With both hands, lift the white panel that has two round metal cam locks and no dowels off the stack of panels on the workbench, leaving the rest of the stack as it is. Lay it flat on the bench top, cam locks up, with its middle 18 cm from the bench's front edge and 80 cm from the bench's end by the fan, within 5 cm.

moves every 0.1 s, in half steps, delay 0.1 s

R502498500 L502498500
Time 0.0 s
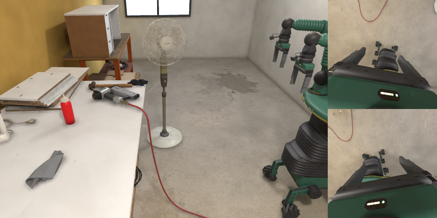C530 R695635638500600500500500600110e772580631 L685639546500600500500500600110e762581534

B501500500
B505499500
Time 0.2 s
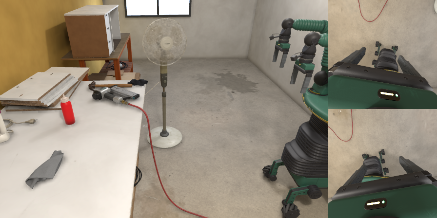C530 R695635638500600500500500600110e772580631 L685639546500600500500500600110e762581534

B509498500
R498498500 B514497500
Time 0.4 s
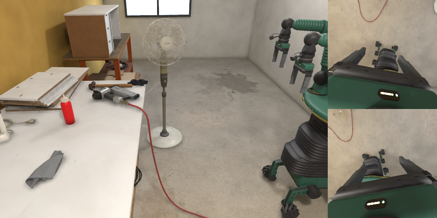C530 R694635638500600500500500600110e771580631 L684638546500600500500500600110e761581534

B518497500
B523496501
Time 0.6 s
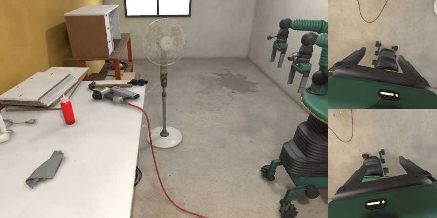C530 R690635639500600500500500600110e768580632 L680639547500600500500500600110e758581535

R502498500 B528495501
B532494501
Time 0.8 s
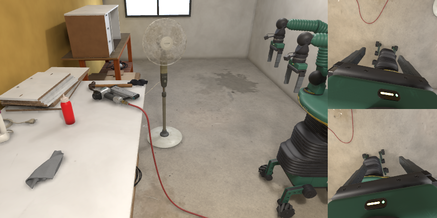C530 R685635639500600500500500600110e763580632 L675639548500600500500500600110e753581536

B535494501
B540493500
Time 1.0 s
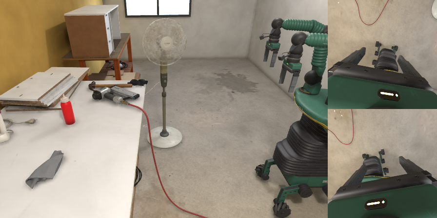C530 R677635641500600500500500600110e756580634 L668639549500600500500500600110e746581537

B544492500
L500498500 B547491501
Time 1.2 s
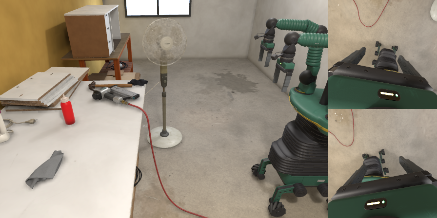C530 R669635642500600500500500600110e747580635 L659639551500600500500500600110e737581538

B550491501
B554490501
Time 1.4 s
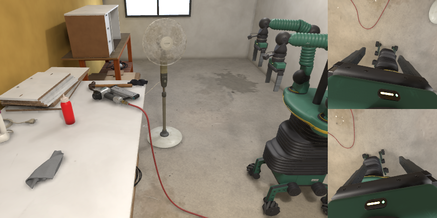C530 R657635644500600500500500600110e737580637 L648639552500600500500500600110e727581540

B557490501
B560489501
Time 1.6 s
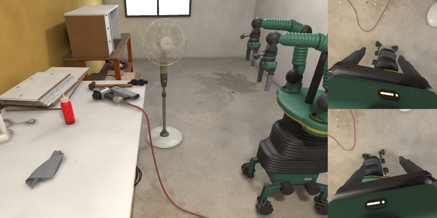C530 R645635646500600500500500600110e725580639 L636639554500600500499500600110e715581542

B562489501
B565488502
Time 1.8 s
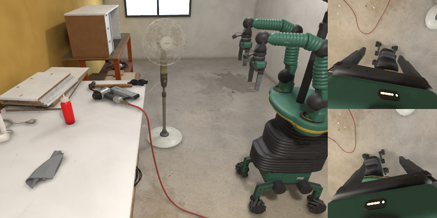C530 R632635648500600500499500600110e712580641 L622639557500600500499500600110e702581544

B567488502
B568487501
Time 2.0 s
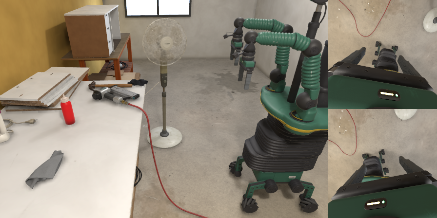C530 R617635651500600500499500600110e697580644 L608639559500600500499500600110e688581547

B570487501
B571487501
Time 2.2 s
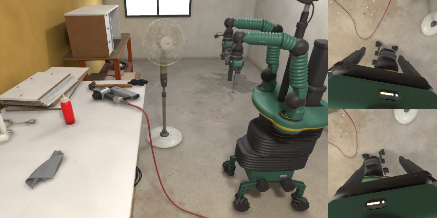C530 R602635653500600500499500600110e682580647 L593639561500600500499500600110e673581549

B572487501
B572487502
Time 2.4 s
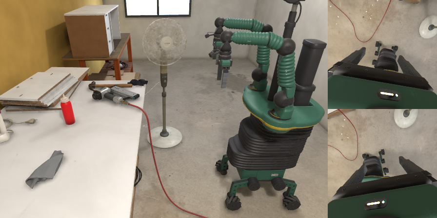C530 R586635656500600500499500600110e666580649 L577639564500600500499500600110e657581552

B573487502
B573487501
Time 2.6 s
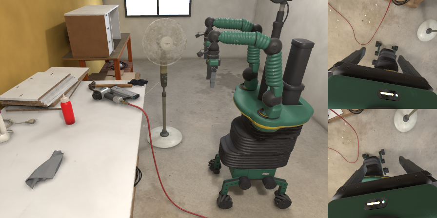C530 R569635658500600500498500600110e650580652 L561639566500600500498500600110e641581555

B573487501
B572487502
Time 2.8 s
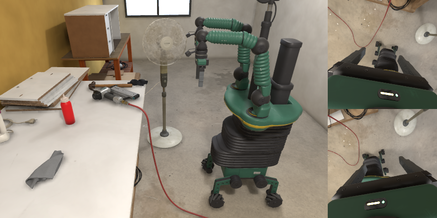C530 R553635661500600500498500600110e634580654 L545639569500600500498500600110e625581557

B571487502
B570487501
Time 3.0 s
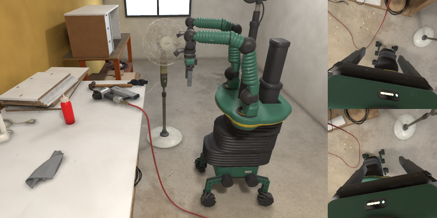C530 R537635663500600500498500600110e618580657 L529639571500600500498500600110e609581560

B568487501
B566488501
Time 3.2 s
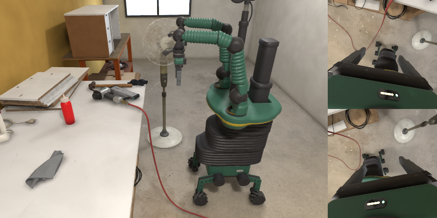C530 R521635666500600500498500600110e602580660 L513639574500600500498500600110e594581562

B565488501
B563489501
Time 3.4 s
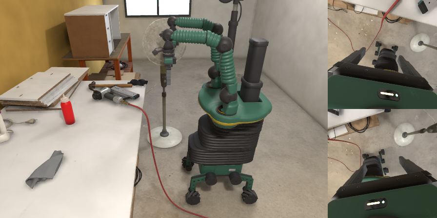C530 R506635668500600500498500600110e587580662 L499639576500600500498500600110e579581565

B560489501
B557490501
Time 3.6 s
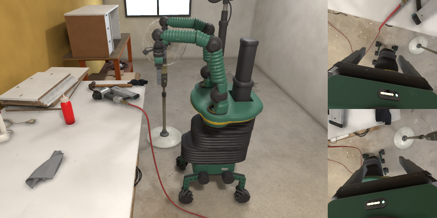C530 R492635670500600500497500600110e573580664 L485639578500600500497500600110e565581567

B554490501
B551491501
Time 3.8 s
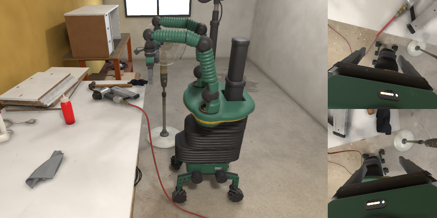C530 R480635672500600500497500600110e560580666 L472639580500600500497500600110e552581569

B547491501
B543492501
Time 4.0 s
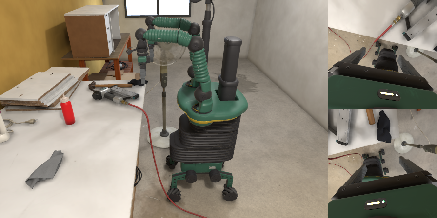C530 R469635673500600500497500600110e548580668 L461639581500600500497500600110e541581571

B540493501
B536494501
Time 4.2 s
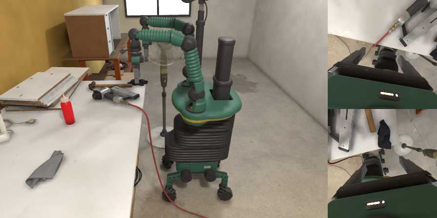C530 R459635675500600500497500600110e539580669 L452639583500600500497500600110e531581572

B532494501
B528495500
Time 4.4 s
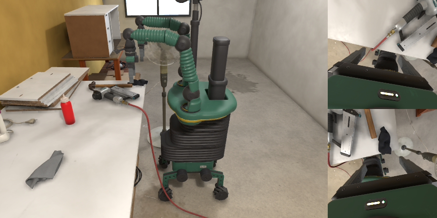C530 R451635676500600500497500600110e530580671 L444639583500600500497500600110e523581573

B523496500
B519497501
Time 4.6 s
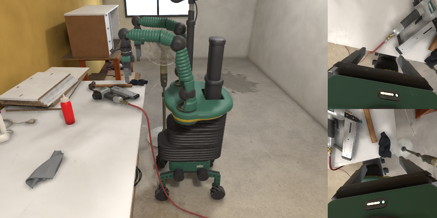C530 R445635676500600500497500600110e524580671 L438639584500600500497500600110e517581574

B514497501
B510498500
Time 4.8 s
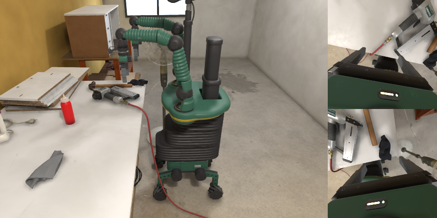C530 R441635677500600500497500600110e519580672 L435639585500600500497500600110e512581575

hold
hold
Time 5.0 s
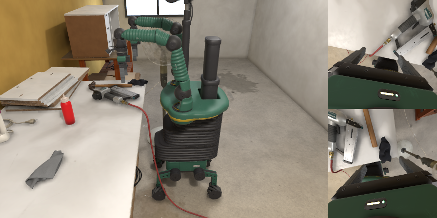C530 R440635677500600500497500600110e517580672 L433639585500600500497500600110e510581575

hold
hold
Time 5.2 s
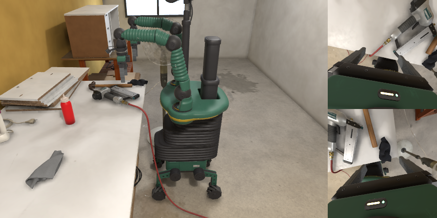C530 R440635677500600500497500600110e517580672 L433639585500600500497500600110e510581575

hold
hold
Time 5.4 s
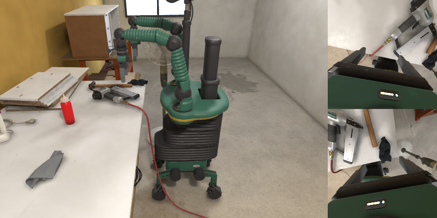C530 R440635677500600500497500600110e517580672 L433639585500600500497500600110e510581575

R502494500 L502494500
R504484498e500488500 L504484500e500488500
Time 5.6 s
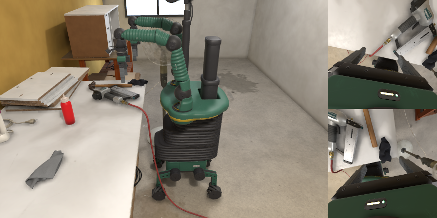C530 R440635677500600500497500600110e517580672 L433639585500600500497500600110e510581575

R502472498e500474500 L502472498e500474500
R502460500e498462500 L502460498e498462500
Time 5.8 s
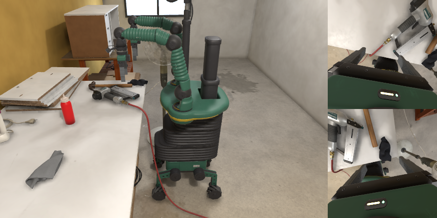C530 R440633677500600500497500600110e517579672 L433637585500600500497500600110e510581575

R502450500e498458500 L502452500e498458500
R502444500e498456500 L502444500e498456500
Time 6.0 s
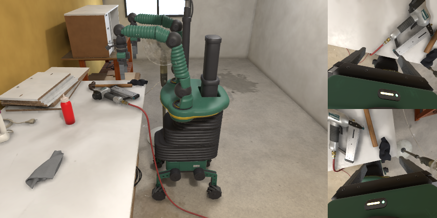C530 R440629677500600500497500600110e517575672 L433632585500600500497500600110e510577575

R502446498e498456500 L502444500e498456500
R502452498e498456500 L502450498e498456500
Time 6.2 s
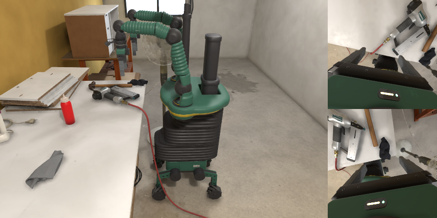C530 R440623677500600500497500600110e517571672 L433626585500600500497500600110e510572575

R502454498e498456500 L502456498e498456500
R502454500e500456500 L502456500e498456500
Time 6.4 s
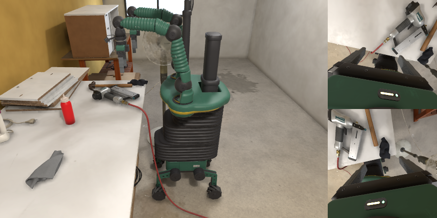C530 R440618677500600500497500600110e517566672 L433622585500600500497500600110e510568575

R502454500e500456500 L502456500e500456500
R502454500e500456500 L504454500e500456500
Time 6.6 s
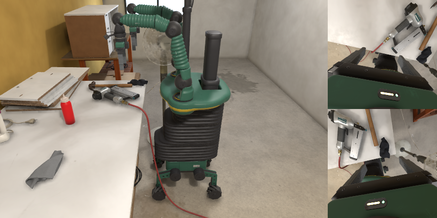C530 R440614677500600500497500600110e516561672 L433617585500600500497500600110e509563575

R502454498e500456500 L504452498e500456500
R504452498e500456500 L502452498e498456500
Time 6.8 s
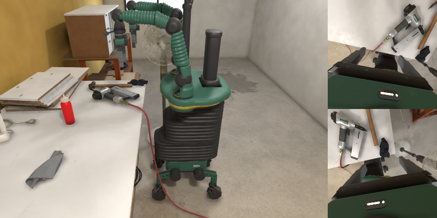C530 R440609677500600500497500600110e517557672 L433613585500600500497500600110e510558575

R504454498e500456500 L502456500e498456500
R502454500e498456500 L502456500e498456502
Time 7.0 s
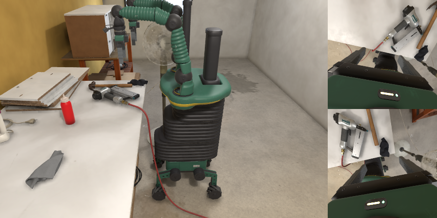C530 R440604677500600500497500600110e517552672 L433608585500600500497500600110e510554575

R502456500e498456500 L502454498e500456502
R502462498e500456500 L502460500e500456500
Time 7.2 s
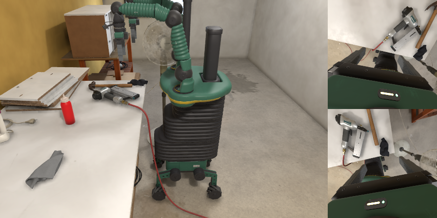C530 R440600677500600500497500600110e517548672 L433603585500600500497500600110e510549575

R502474498e502464500 L502474500e500464498
hold
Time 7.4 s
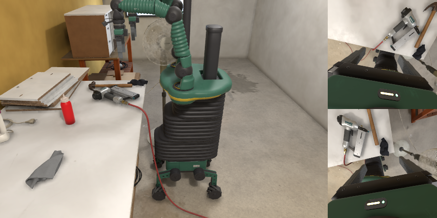C530 R440596677500600500497500600110e517543672 L433600585500600500497500600110e510544575

hold
hold
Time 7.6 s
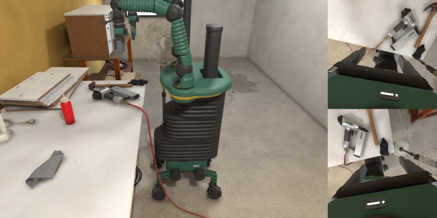C530 R440596677500600500497500600110e517540672 L433599585500600500497500600110e510542575

hold
L504496498
hold
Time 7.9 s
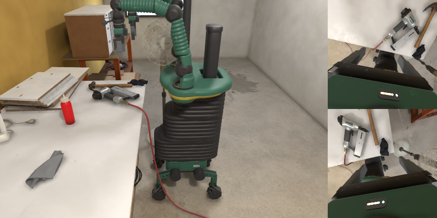C530 R440596677500600500497500600110e517541672 L433599585500600500497500600110e510542575

B504500500
B517500500
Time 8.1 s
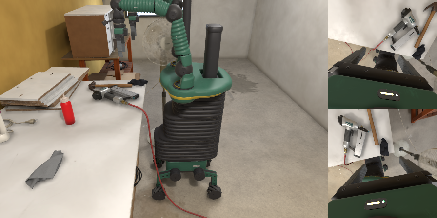C530 R440596677500600500497500600110e517541672 L433599585500600500497500600110e510542575

B532500500
B544500500
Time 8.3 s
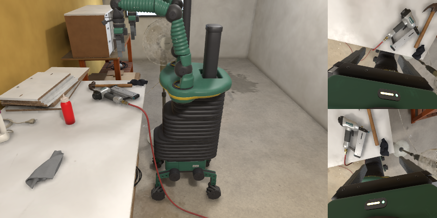C530 R439595677500600500497500600110e514541672 L432599585499600500497500600110e507542575

B549500499
B547500499
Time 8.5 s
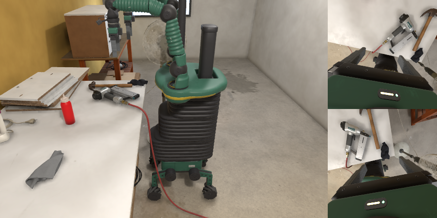C530 R429596677500600500497500600110e504541672 L422599585500600500497500600110e497542575

B538500500
B523500500
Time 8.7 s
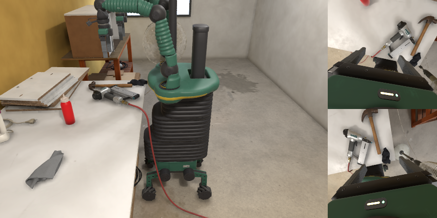C530 R416597676501600500497500600110e494541672 L409600584501600500497500600110e487542574

hold
hold
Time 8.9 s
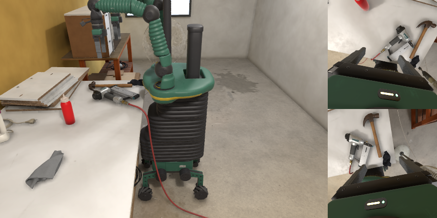C530 R409597676501600500497500600110e488541671 L402600584501600500497500600110e481542574

hold
hold
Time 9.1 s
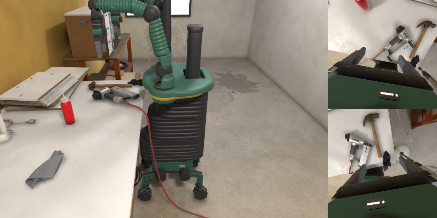C530 R411596676500600500497500600110e489541671 L404599584500600500497500600110e481542574

R492500500
hold
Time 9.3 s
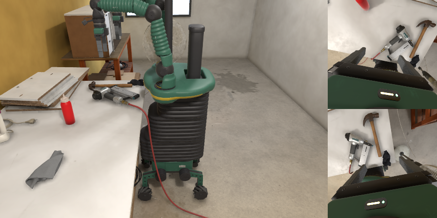C530 R412596676500600500497500600110e488541672 L405599584500600500497500600110e481542574

hold
hold
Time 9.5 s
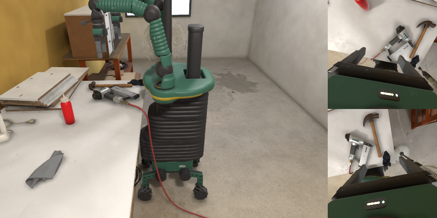C530 R411596676500600500497500600110e488541672 L404600584500600500497500600110e481542574

hold
hold
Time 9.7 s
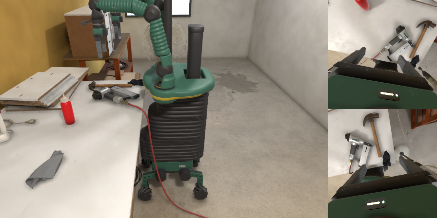C530 R411596676500600500497500600110e488541672 L404599584500600500497500600110e481542574

R490500500500500502460 L490500498502496502460
R478502501500500506460 L480502495504494504460
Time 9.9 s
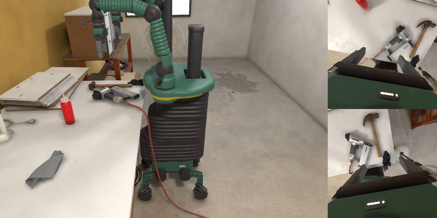C530 R411596676500600500497500600110e488541672 L404599584500600500497500600110e481542574

R462506502500500510460 L466506491508490506460
R446510504499500514460 L452510488512484509460
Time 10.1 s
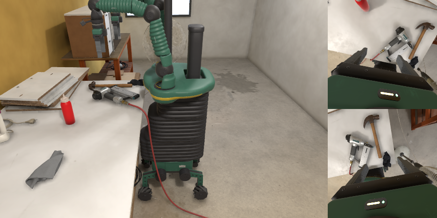C530 R409596676499600500497500600092e487541672 L402600584499600501495499600093e480542574

R428516503499502518460 L439514485516478511460
R416518504499502522460 L425516483517476513460
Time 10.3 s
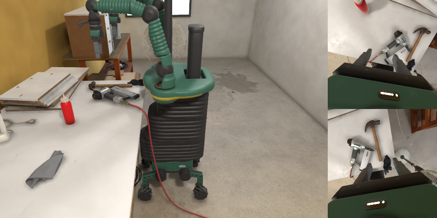C530 R404598677494600500497500600063e485541672 L397601583496600505489495599064e477543574

R408520504499502524460 L417518480519474515460
R404522506499502526466 L415520480519472515464
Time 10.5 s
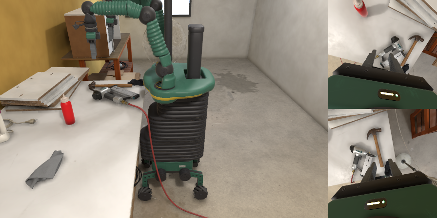C530 R395600677487599499498500600034e481542672 L390603581492599511481488597036e473544573

R402522506499502526500 L415522480521470515500
R404522506499500528500 L413522480521470517500
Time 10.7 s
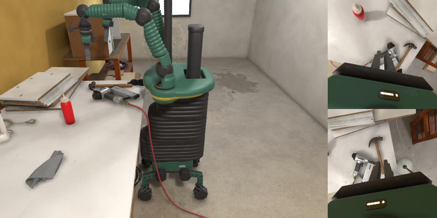C530 R384603678479598499498501600005e477542672 L380605579486598516472480594007e468546572

R404522506499500528500 L413522478519472517500
R404524506499502528500 L415522478519472517500
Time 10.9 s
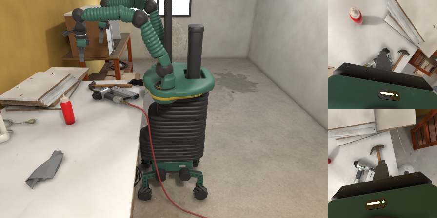C530 R374605678471596498498501600000e472544672 L371608577479595522464472589000e464548570

R404524506499502528500 L415524478521470517500
R406526506499502526500 L415526478521470517500
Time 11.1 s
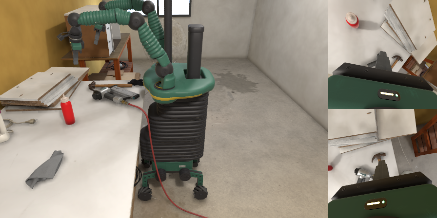C530 R364608679462593498499501600000e468545673 L362611574472593526457464583000e459550568

R406528506499500526500 L415526478519470517500
R406528506499500528500 L415526480519470517500
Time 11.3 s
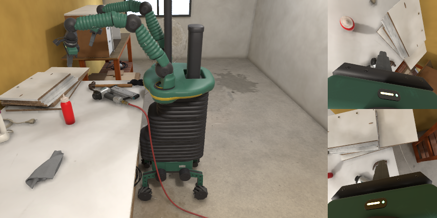C530 R354611679455589498499502600000e463547673 L353614572464589529450456574000e455553566

R408530506499502528500 L415528478521472517500
R408532506499502528500 L417530478521472517500
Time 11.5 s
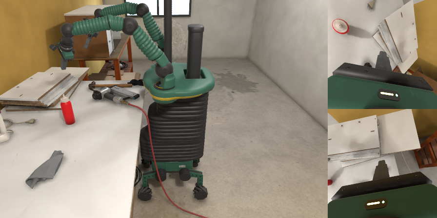C530 R344615680447585498499502600000e458549674 L344617570457585531445448566000e450556565

R410534504499502528500 L419532478519470517500
R412536504499500528500 L419534478519470517500
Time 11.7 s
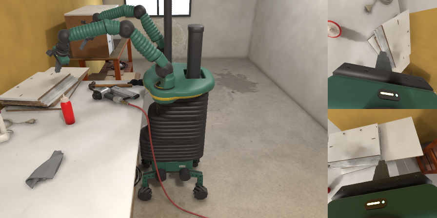C530 R334619681440580498500503600000e452552675 L335621568449580533442441556000e446560562

R414538506499500528500 L421536478519470517500
R416542506497502526500 L423540479521470517500
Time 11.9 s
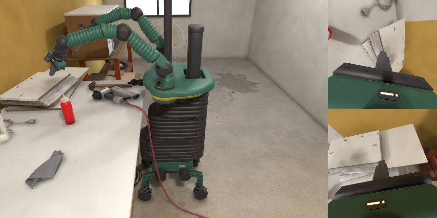C530 R324623681433574497499503600000e447556676 L326625565442575532440434545000e442564561

R418546504497502526500 L427544479521470517500
R420548504499502526500 L429546479519470517500
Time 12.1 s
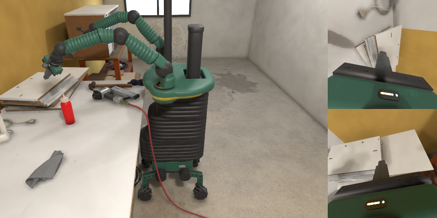C530 R315627682427568497500504600000e441561677 L318629563435569531439428534000e438569559

R428550505499502526500 L435546481517472517500
R438550505499500526500 L443546483517474517500
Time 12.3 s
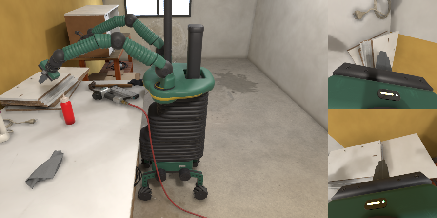C530 R306633682421562497500504600000e435567679 L310635561428564528440423522000e434574557

R448546504499500522500 L453544486515476515500
R458540504499502520500 L462538488513480513500
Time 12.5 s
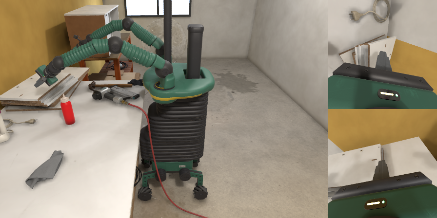C530 R299639682416555497500505600000e430574682 L304640559423558525443419512000e431579556

R470534503499500516500 L472534491510484508500
R478530503500500510500 L480528493508490506500
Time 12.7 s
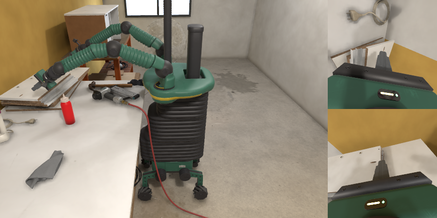C530 R294644683413549498500505600000e427580684 L299645557419554522445416504000e429584554

R486524501 L488522497
R492518500 L492514498
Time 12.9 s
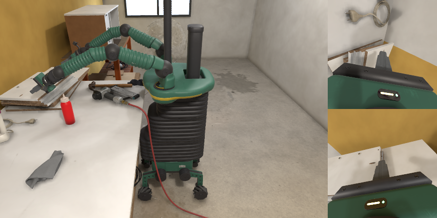C530 R291647683411546498500505600000e425585686 L297648556417552521447415499000e428588553

R498506500 L498506500
R502500500
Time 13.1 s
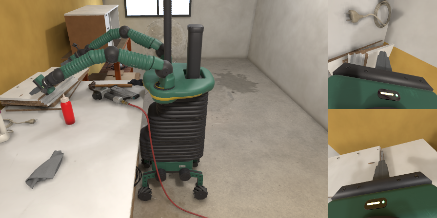C530 R290650683411546498500505600000e424587686 L295650556417551520447415498000e427590553

hold
hold
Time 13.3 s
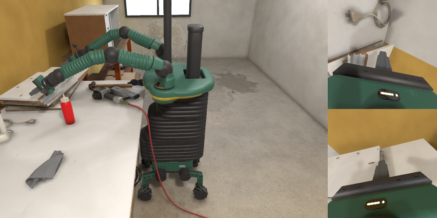C530 R290650683411546498500505600000e423588686 L295651556417551521447415498000e426591553

R502496500
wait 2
L506494500
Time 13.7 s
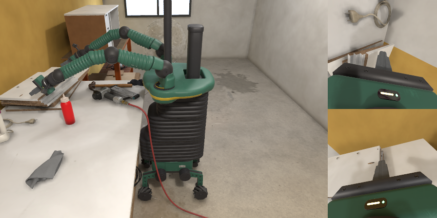C530 R290650683411546498500505600000e423588686 L295651556417551520447415498000e426591553

hold
hold
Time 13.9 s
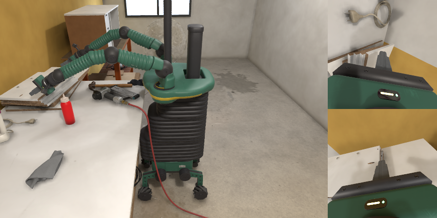C530 R290650683411546498500505600000e423588686 L295651556417551520447415498000e427590553

hold
R498502500 L498502500
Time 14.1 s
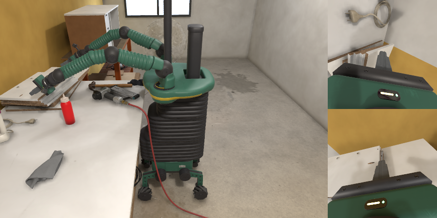C530 R290650683411546498500505600000e423588686 L296650556417551520447415498000e427590553

R492508500500500502500 L492506500
R482518497 L482516501
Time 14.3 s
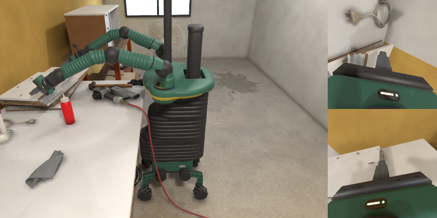C530 R290650683411546498500505600000e423588686 L295651556416551520448415498000e426591553

R478526497 L478524503
R480532495 L480532503
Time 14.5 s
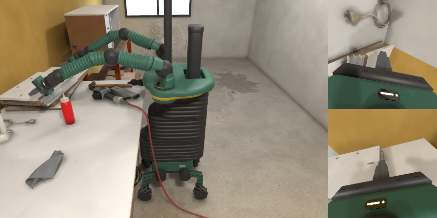C530 R288652683411545498500505600000e422592685 L293652556417551521447415498000e425595554

R486532495 L486530505
R494528496 L494526504
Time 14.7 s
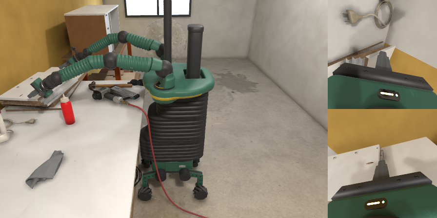C530 R285656682411545498500505600000e420597684 L290656556417551521447415498000e423601555

R500520496 L500520504
R502512498 L504514502
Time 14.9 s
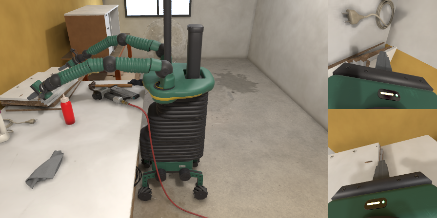C530 R284660682411545498500505600000e419600683 L289659557417551521447415498000e422605556

R502508496 L506508504
R502502490 L506502510
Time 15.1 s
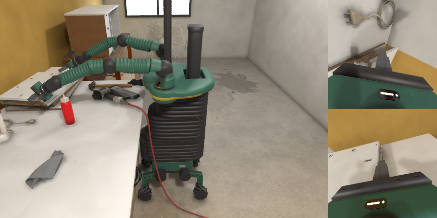C530 R284662682411545498500505600000e418602683 L289661557417551521447415498000e421607556

R503498482 L507498518
R503494480 L507496522
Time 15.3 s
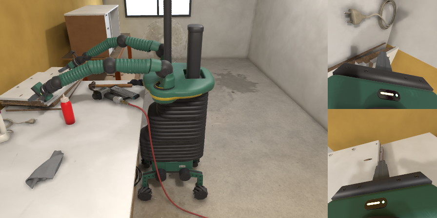C530 R283662681411545498500505600000e418603683 L289662558417551521447415498000e421607556

R503496482 L509496520500498500500
R509496486 L515496517
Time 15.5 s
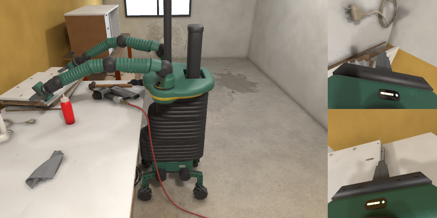C530 R283662679411545498500505600000e418602681 L289662560416551520447415498000e421605557

R517496489 L527496523502500500500
R524498493498494500500 L537496526502500500500
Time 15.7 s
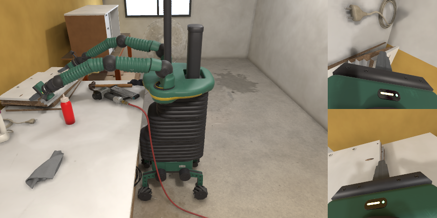C530 R283662679411545499501504600000e418602680 L290662560416551518448415498000e422602557

R530498495 L545496530504500500500
R532498497496492500500 L547498532504500498500
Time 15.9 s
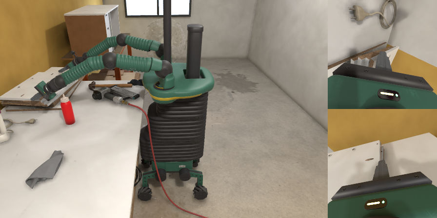C530 R285662680410545499501504600000e419599682 L293662560415551516448415498000e424597554

R530498495 L549498532
R530498497496492498500 L549498534504502498500
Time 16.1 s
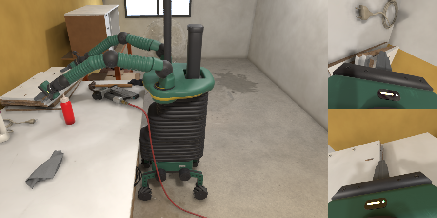C530 R288662681410544498499504600000e420597686 L297662562415551515448415497000e426594549

R530496495498492498500 L547498532504502500500
R528496495498492498500 L541498532504502500500e518516453
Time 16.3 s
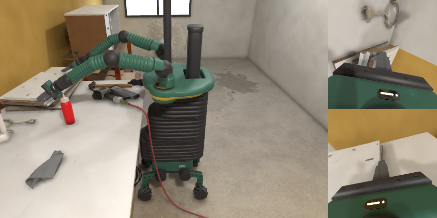C530 R290662682410544496498505600000e421595690 L301662563415552514448415496000e429593542

R522496495 L533496527e513514467
R516496503 L521496513e507506484
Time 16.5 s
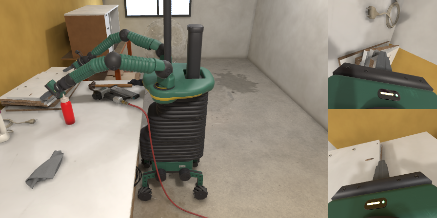C530 R293662683411545495497504600000e423594692 L305662564415551512448415496000e432594536

R509496512 L508496496e500502498
R495496516 L486498489e485498527
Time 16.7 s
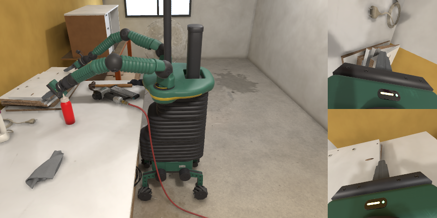C530 R294662684411545494496504600000e424593694 L307662565415551513448415496000e433595534

R479496517 L467502487
R470500509 L456502496
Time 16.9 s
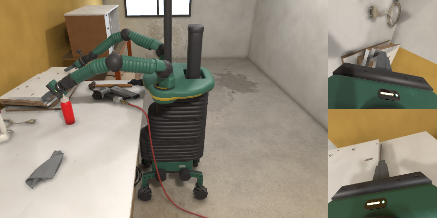C530 R294662685411545493495505600000e424594696 L306662563415551515448415495000e433594535

R470498505 L452498498
R472496501 L454492500500498500500
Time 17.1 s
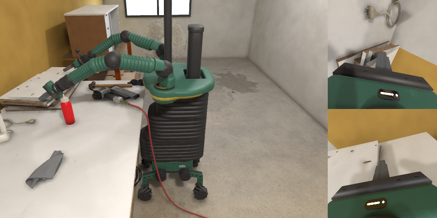C530 R290662686411545493495505600000e422598695 L301663563416551516447415495000e429594543

R472494501 L456486502500498502500
R472496501 L456490500
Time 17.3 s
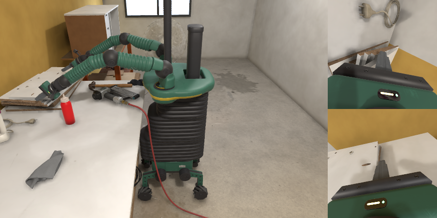C530 R287662686411545493495505600000e421602693 L295663563416551516447415495000e425595554

R474496499 L460498502
R484496491 L475500513
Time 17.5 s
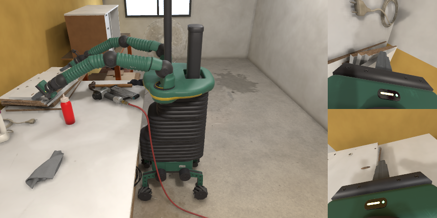C530 R283662687411545493495506600000e419607691 L290662563415551516448415495000e422600560

R497496484 L495498520
R505494476500500502500 L505494522
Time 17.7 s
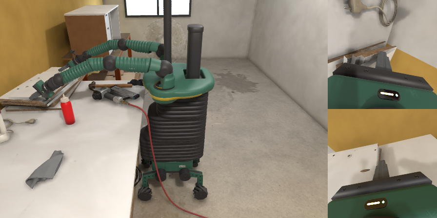C530 R281663686411545493495505600000e418611688 L287662564416551516447415495000e420606564

R507494474 L509494524
R505494468 L507496532
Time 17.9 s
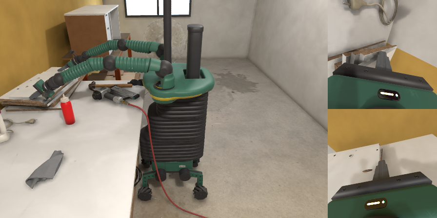C530 R281663684411545493495505600000e418610687 L287662566415551515448415495000e420606565

R504494460 L506496540
R504494458 L506496542
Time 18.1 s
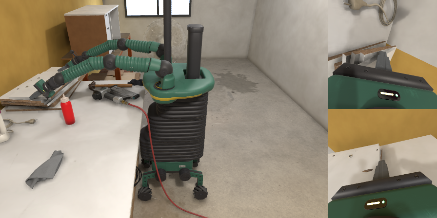C530 R281663684411545495496504600000e417609686 L287662566415551512448415495000e420604566

hold
hold
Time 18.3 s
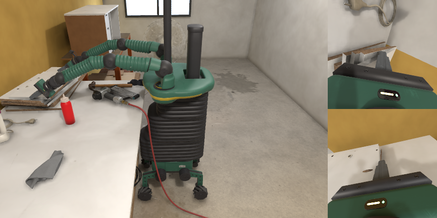C530 R280663684411545497498503600000e417609684 L287662566415551510448415496000e420604567

R506486456 L506488542
R508476456 L506476542
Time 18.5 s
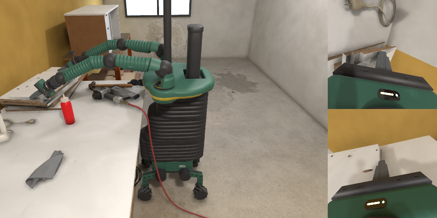C530 R280663684411545497498503600000e417609684 L287662566415551510448415496000e420603567

R510458456 L508458542
R512440456 L512440541
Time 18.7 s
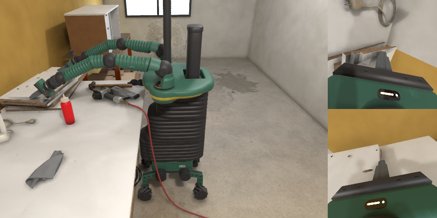C530 R280662684411545497498502600000e417607684 L286661566415552510448415496000e420602568

R518422455 L518422541
R524410453 L526410539
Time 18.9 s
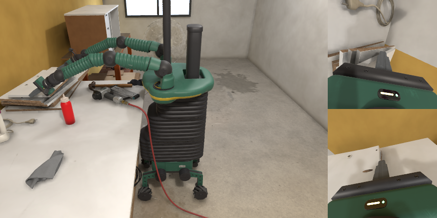C530 R280657684411545497498502600000e418603684 L287657566415552510447415496000e421599568

R534402449494490502500 L536402536
R546400446494488502500 L551400532510506502500
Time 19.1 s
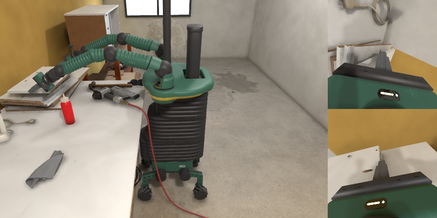C530 R282649684411545498499503600000e420596684 L289649566415552510447415496000e423592569

R559406443 L565406529
R569416441492488500500 L579418528508506502500
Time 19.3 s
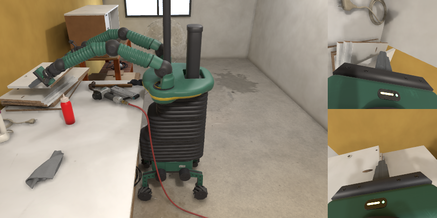C530 R286641683411545497498502600000e424587684 L293640564415552509447415495000e428582569

R579434437492486500500 L589434524508506502500
R581448436494486500500 L591448524508506502500
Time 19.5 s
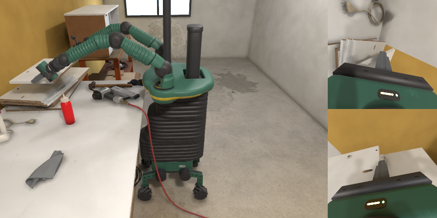C530 R292633681411545496497503600000e429577684 L301632563415552508448415495000e434572567

R579464437494486500500 L587464524508506500500e564444467
R571474439494486500500 L579474526508506500500e556458460
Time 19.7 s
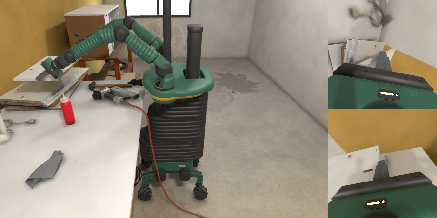C530 R300628679411545495495503600000e435569686 L310628561415552507448415494000e443563563

R559482445 L565484531e546474446
R546486446 L553490534e537492428
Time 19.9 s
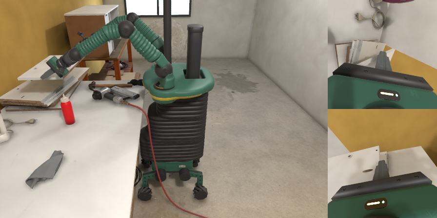C530 R307626677411545493494503600000e441563687 L319626559415552505448415493000e449558560

R536490448494488500500 L540500540508510500500e524514411
R526490451 L528490539e518528407
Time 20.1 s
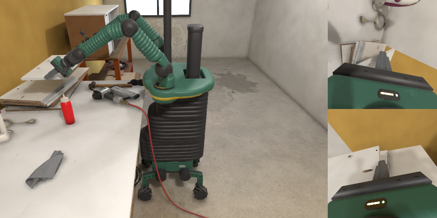C530 R312626676411545493494503600000e444560687 L324626558415553504447415493000e454556553

R516490455 L516480543510510504500e509524436
L508480544
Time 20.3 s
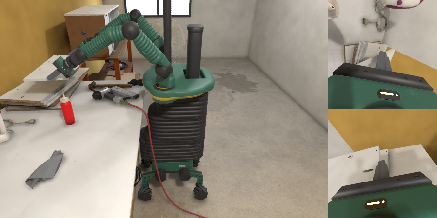C530 R314626675411546492493503600000e446559687 L327627557416553504446416493000e457558543

hold
R508492460
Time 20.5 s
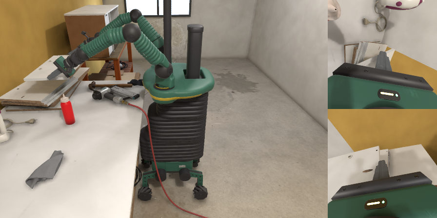C530 R314626675411545492493503600000e446559687 L328626557415553504447416492000e458559541

hold
L502486544508512504500
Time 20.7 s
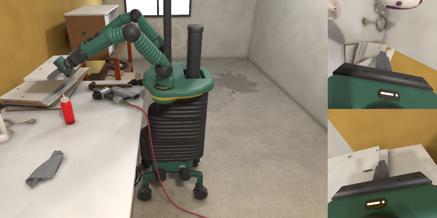C530 R314626675411546492493503600000e446559687 L328626557415553504447416492000e458559541

hold
B499502500
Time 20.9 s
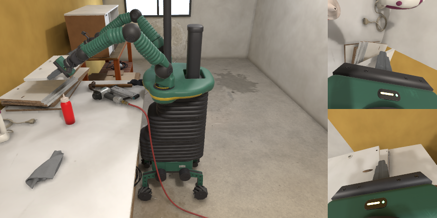C530 R314626675411546492493503600000e446559687 L328626557415553504447416492000e458559541

B496506500
B491511500
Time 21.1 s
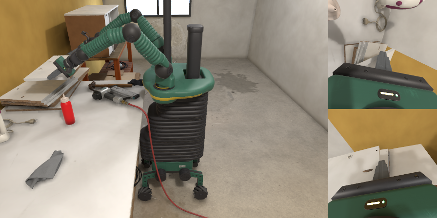C530 R314626675411546492493503600000e446559687 L328626557415553504447416492000e458559540

B486517500
L508484536 B482524500
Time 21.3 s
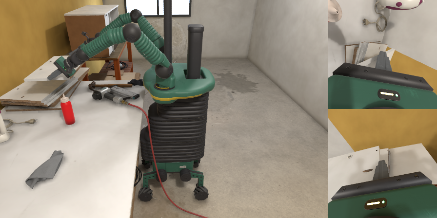C530 R316627674412546492493503600000e448559685 L329626556415553504447416492000e460559538

B478529500
B474534500
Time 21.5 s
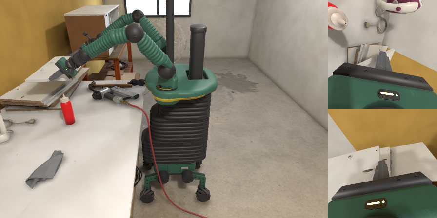C530 R320626669411546492493503600000e452559680 L334626551415553504447416492000e464559533

B470538500
B467542500
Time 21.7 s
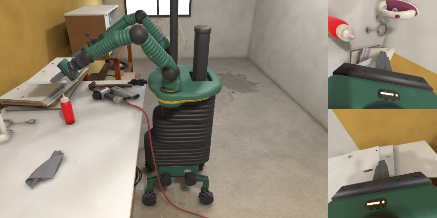C530 R326626661411546492492503600000e458559673 L340626543415553504447416492000e470559526

B465545500
B462549500
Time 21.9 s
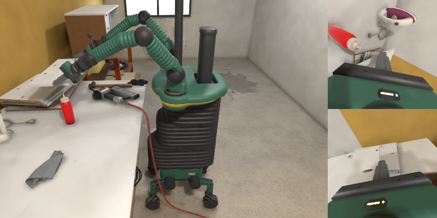C530 R334626652411546492492503600000e465559664 L347626534415553504447416492000e477559517

B460552501
B459554501
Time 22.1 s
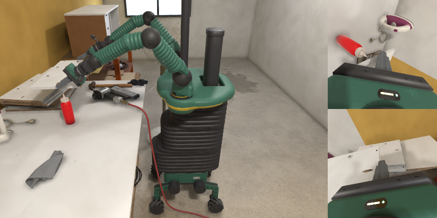C530 R342626642411546492492503600000e474559653 L356626524415553504447416492000e486559506

B458555500
B457556500
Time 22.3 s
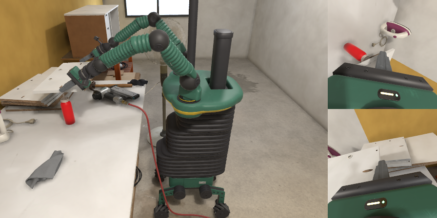C530 R352626630411546492492503600000e483559642 L365626512415553504447416492000e495559495

B456556500
B457555500
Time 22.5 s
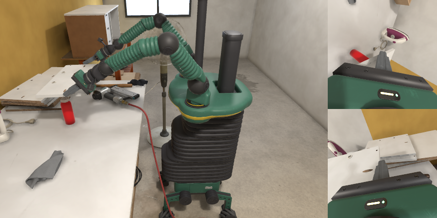C530 R362626618411546492492503600000e493559630 L375626500415553504447416492000e505559483

B458554500
B459553500
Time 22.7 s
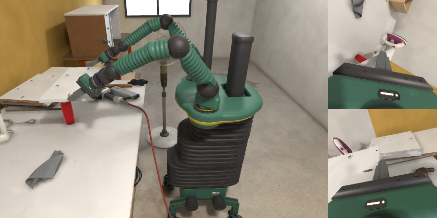C530 R372626605411546492492503600000e503559618 L385626487415553504447416492000e515559471

B461550500
B463547501
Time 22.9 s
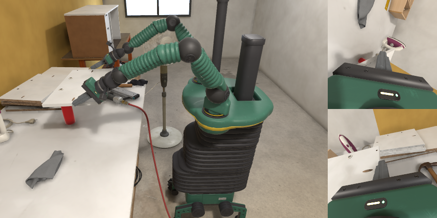C530 R381626594411546492492503600000e513559606 L395626476415553504447416492000e525559459

R506490460494490502500 B466544501
B469540500
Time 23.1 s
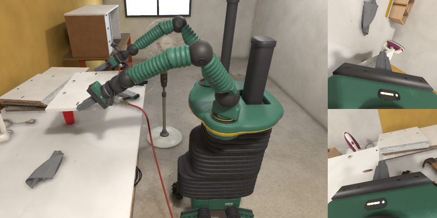C530 R390626583411546492492503600000e521559596 L404626465415553504447416492000e533559449

B472536500
B476531500
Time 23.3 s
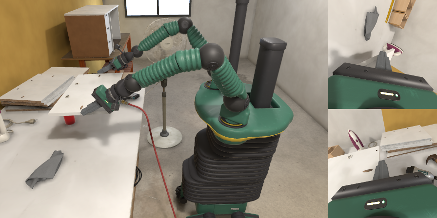C530 R397625574411545492492503600000e528559587 L411626456415553504447415492000e541559440

B481526500
B485520500
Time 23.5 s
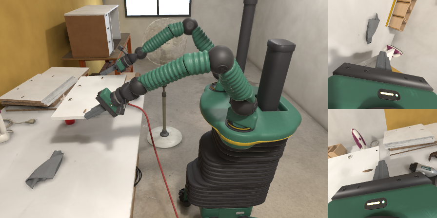C530 R403625567411545492492503600000e534559580 L417626449415553504447415492000e546559433

B488514500
B493509500
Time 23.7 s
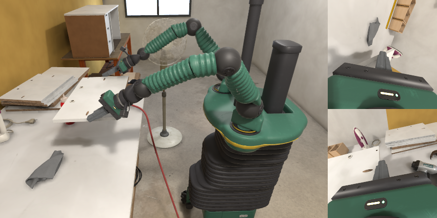C530 R407625562411545492492503600000e538559576 L420626444415553504447415492000e550559429

R508492464
hold
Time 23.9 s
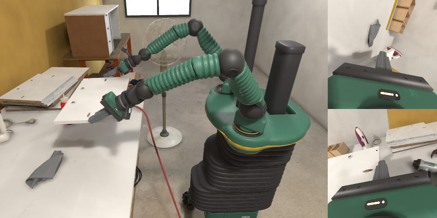C530 R409626560411545492492503600000e539559574 L422626442415553504447415492000e552559427

hold
hold
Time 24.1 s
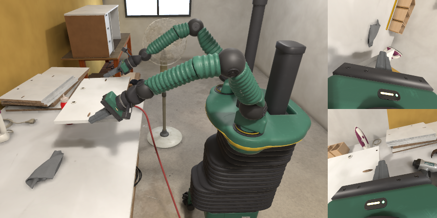C530 R408626561411545492492503600000e540559574 L422626443415553504447415492000e552559426

hold
hold
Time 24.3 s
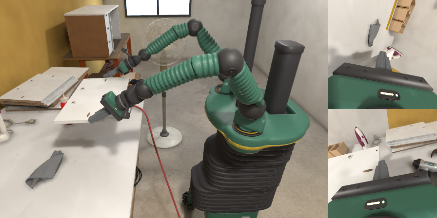C530 R408626561411546492492503600000e540559574 L422626443415553504447416492000e552559426

hold
hold
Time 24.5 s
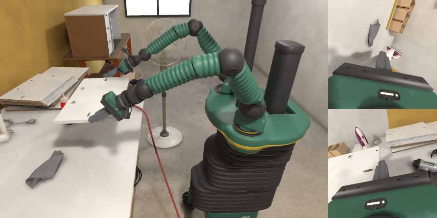C530 R408626561411545492492503600000e540559573 L422626443415553504447415492000e552559426

hold
hold
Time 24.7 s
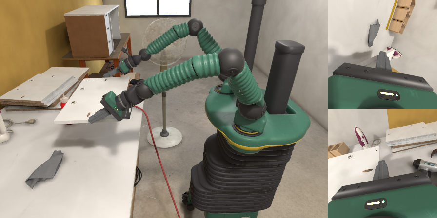C530 R408626561411546492492503600000e540559573 L422626443415553504447416492000e552559426

hold
hold
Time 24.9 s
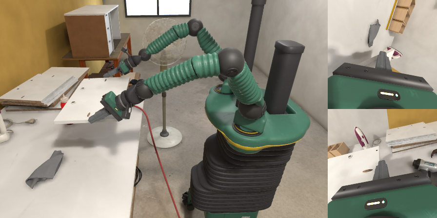C530 R408626561411546492492503600000e540559573 L422626443415553504447416492000e552559426

R508498456 L502496544
R508510456 L502508544
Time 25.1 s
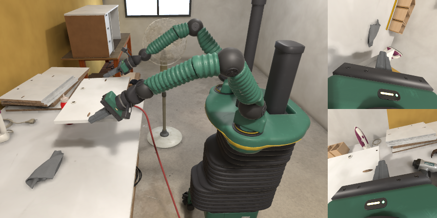C530 R408626561411546492492503600000e540559573 L422626443415553504447415492000e552559426

R508528456 L504526544
R506544454 L504540542
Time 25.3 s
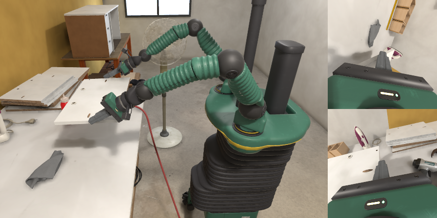C530 R408628561411545492492503600000e539560574 L422628443415553504447415492000e551561424

R506562454 L504558542
R508578454 L504574542
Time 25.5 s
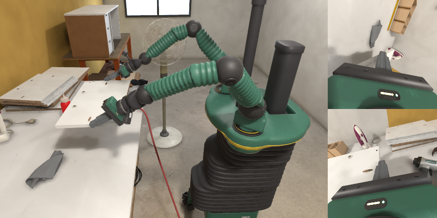C530 R408633561411545492492503600000e537562574 L422633443415552504448415492000e550565419

R510590454 L506586542
R508592456 L506590542
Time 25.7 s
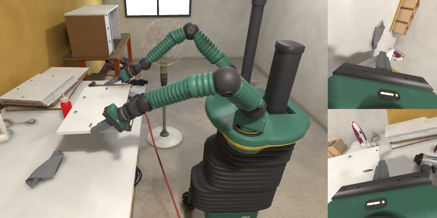C530 R408642560411545492492503600000e533565576 L422642442415552503448415492000e547573413

R508590454 L506586542
R510584456 L506580544
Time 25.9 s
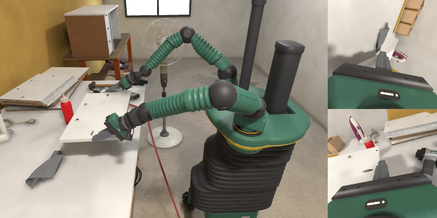C530 R408652560411545492493503600000e529571577 L422652442415552503448415492000e544582408

R510574456 L506572544
R510566458 L506564544
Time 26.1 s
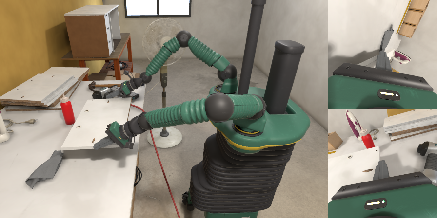C530 R408662560411545492493503600000e525577579 L422662442415552503448415492000e542591404

R510560456 L506556544
R510552456 L506550544e486566493
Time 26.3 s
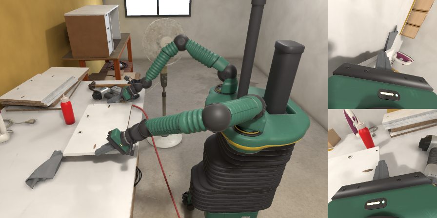C530 R408670560411545492493503600000e522582580 L422670442415552504448415492000e540598403

R508542458 L506540546e490564494
R510536456 L506532544e490556498
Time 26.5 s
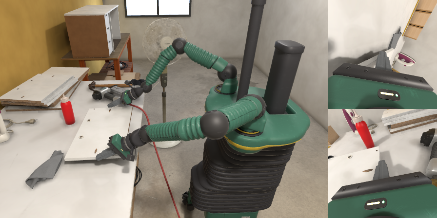C530 R408677560411545492493502600000e520587580 L422677442415552504448415492000e539604402

R510528456 L504524544
R510520456 L504518544
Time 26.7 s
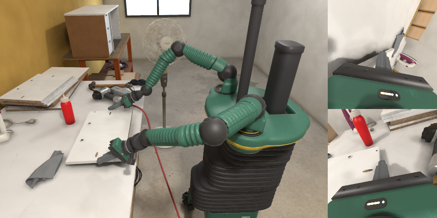C530 R408682560411545492493502600000e518591581 L422681442415552504448415492000e539610401

R510514458 L504510546
R508506458 L504502546
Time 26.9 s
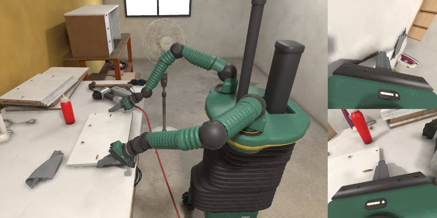C530 R408685560411545492493502600000e517593581 L422685442415552504448415492000e539612401

L504498544
hold
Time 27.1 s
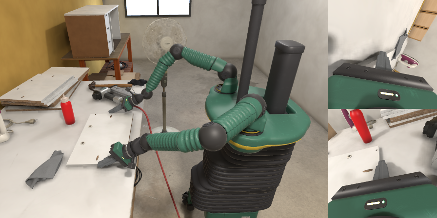C530 R408686560411545492492502600000e517595581 L422686442414552504448415492000e539614400

hold
R507494470 L505494532
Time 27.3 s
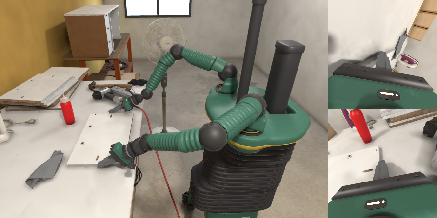C530 R408686560411545492492502600000e517595581 L422686442414552504448415492000e539614401

R507494484 L505494518
R506494500 L506492502
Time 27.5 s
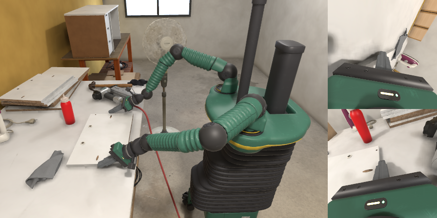C530 R408686560411545492492503600000e517595582 L422686442414552505448415492000e539614400

R505492514 L507490488
R507482524 L509482478
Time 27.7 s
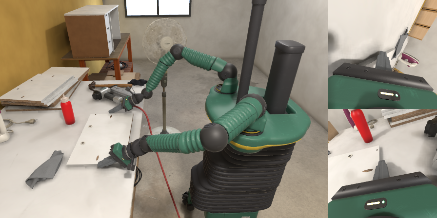C530 R408686560411545489489504599000e518596584 L422686442415552508448415492000e540614399

R511472527498498500522 L511470474502502500522
R515452519 L515450483
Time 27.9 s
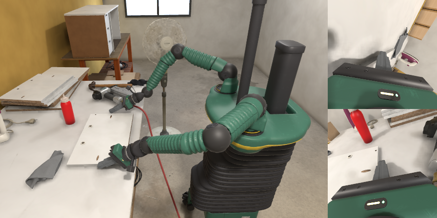C530 R409685562411545487488505599000e519595587 L423685439415551509448415492000e542613398

R519432513500500500540e527452513 L521432489500500500540
R528418509500500500531e536436508 L528418495500500500536
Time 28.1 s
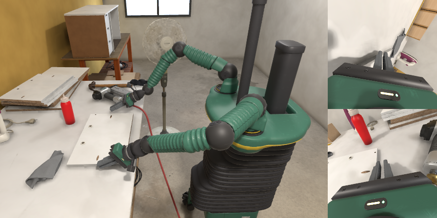C530 R410681564412545487488505599019e521592589 L424681437415551510448415492013e544609397

R534410506500500500540e542430502 L534410498500500500540
R534412504500500500529e542430496 L534410502500500500535
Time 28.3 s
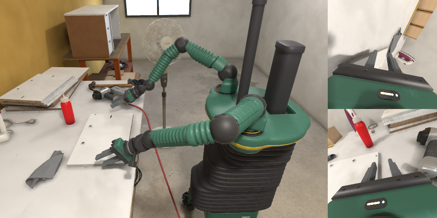C530 R413673565412545487488505599048e525585590 L427673437415551510448415492042e547601397

R532420501500500500537 L532420501500500500540
R526434501 L526434501500500500528
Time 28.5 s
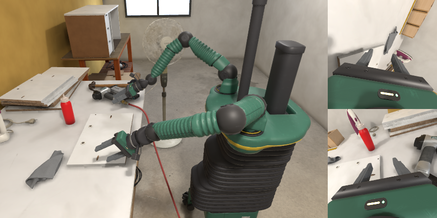C530 R416664566412545487488505599076e530577589 L431663437415551510448415492071e550593397

R522448501500500500520 L522448503500500500525
R516464501 L516464503
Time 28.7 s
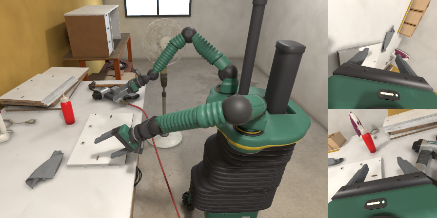C530 R419657566411545487489505599099e534571589 L433657437415551510448415491099e554586398

R510478502 L510478502
R504490500 L504488500
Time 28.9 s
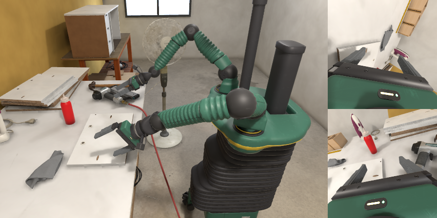C530 R421653566412545487488505599110e536568588 L435653437415551510448415491110e556582399

R502494500
hold
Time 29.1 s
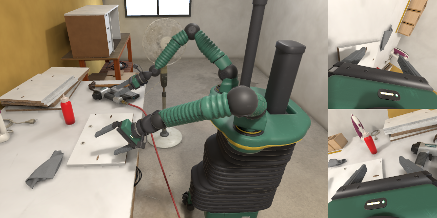C530 R421652566412545487488505599110e537567588 L435652437415551510448415491110e556581400

hold
hold
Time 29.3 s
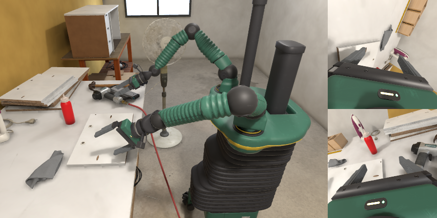C530 R421652566412545487488505599110e537567588 L435652437415551510448415491110e556581400

hold
hold
R504494500
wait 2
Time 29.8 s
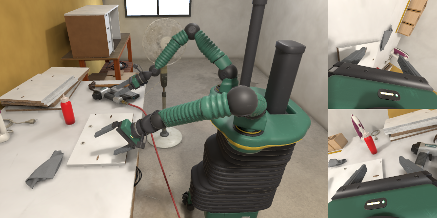C530 R422652566412545487488505599110e537567588 L435652437415551510448415491110e556581400

hold
hold
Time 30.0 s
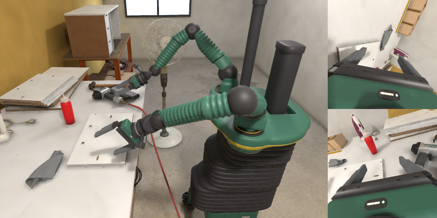C530 R422652566412545487488505599110e537567588 L435652437415551510448415491110e556581400

hold
hold
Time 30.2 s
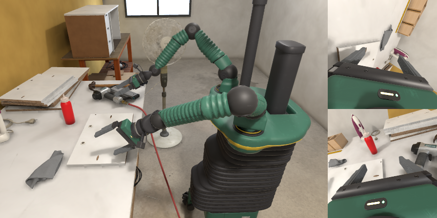C530 R422652566412545487488505599110e537567588 L435652437415551510448415491110e556581400

hold
hold
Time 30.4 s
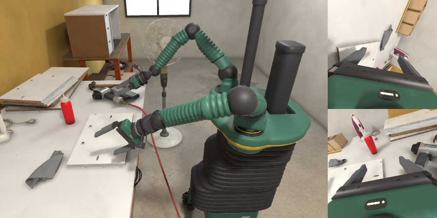C530 R422652566412545487488505599110e537567588 L435652437415551510448415491110e556581400

hold
hold
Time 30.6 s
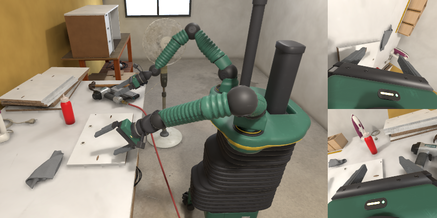C530 R422652566412545487488505599110e537567588 L435652437415551510448415491110e556581400

done
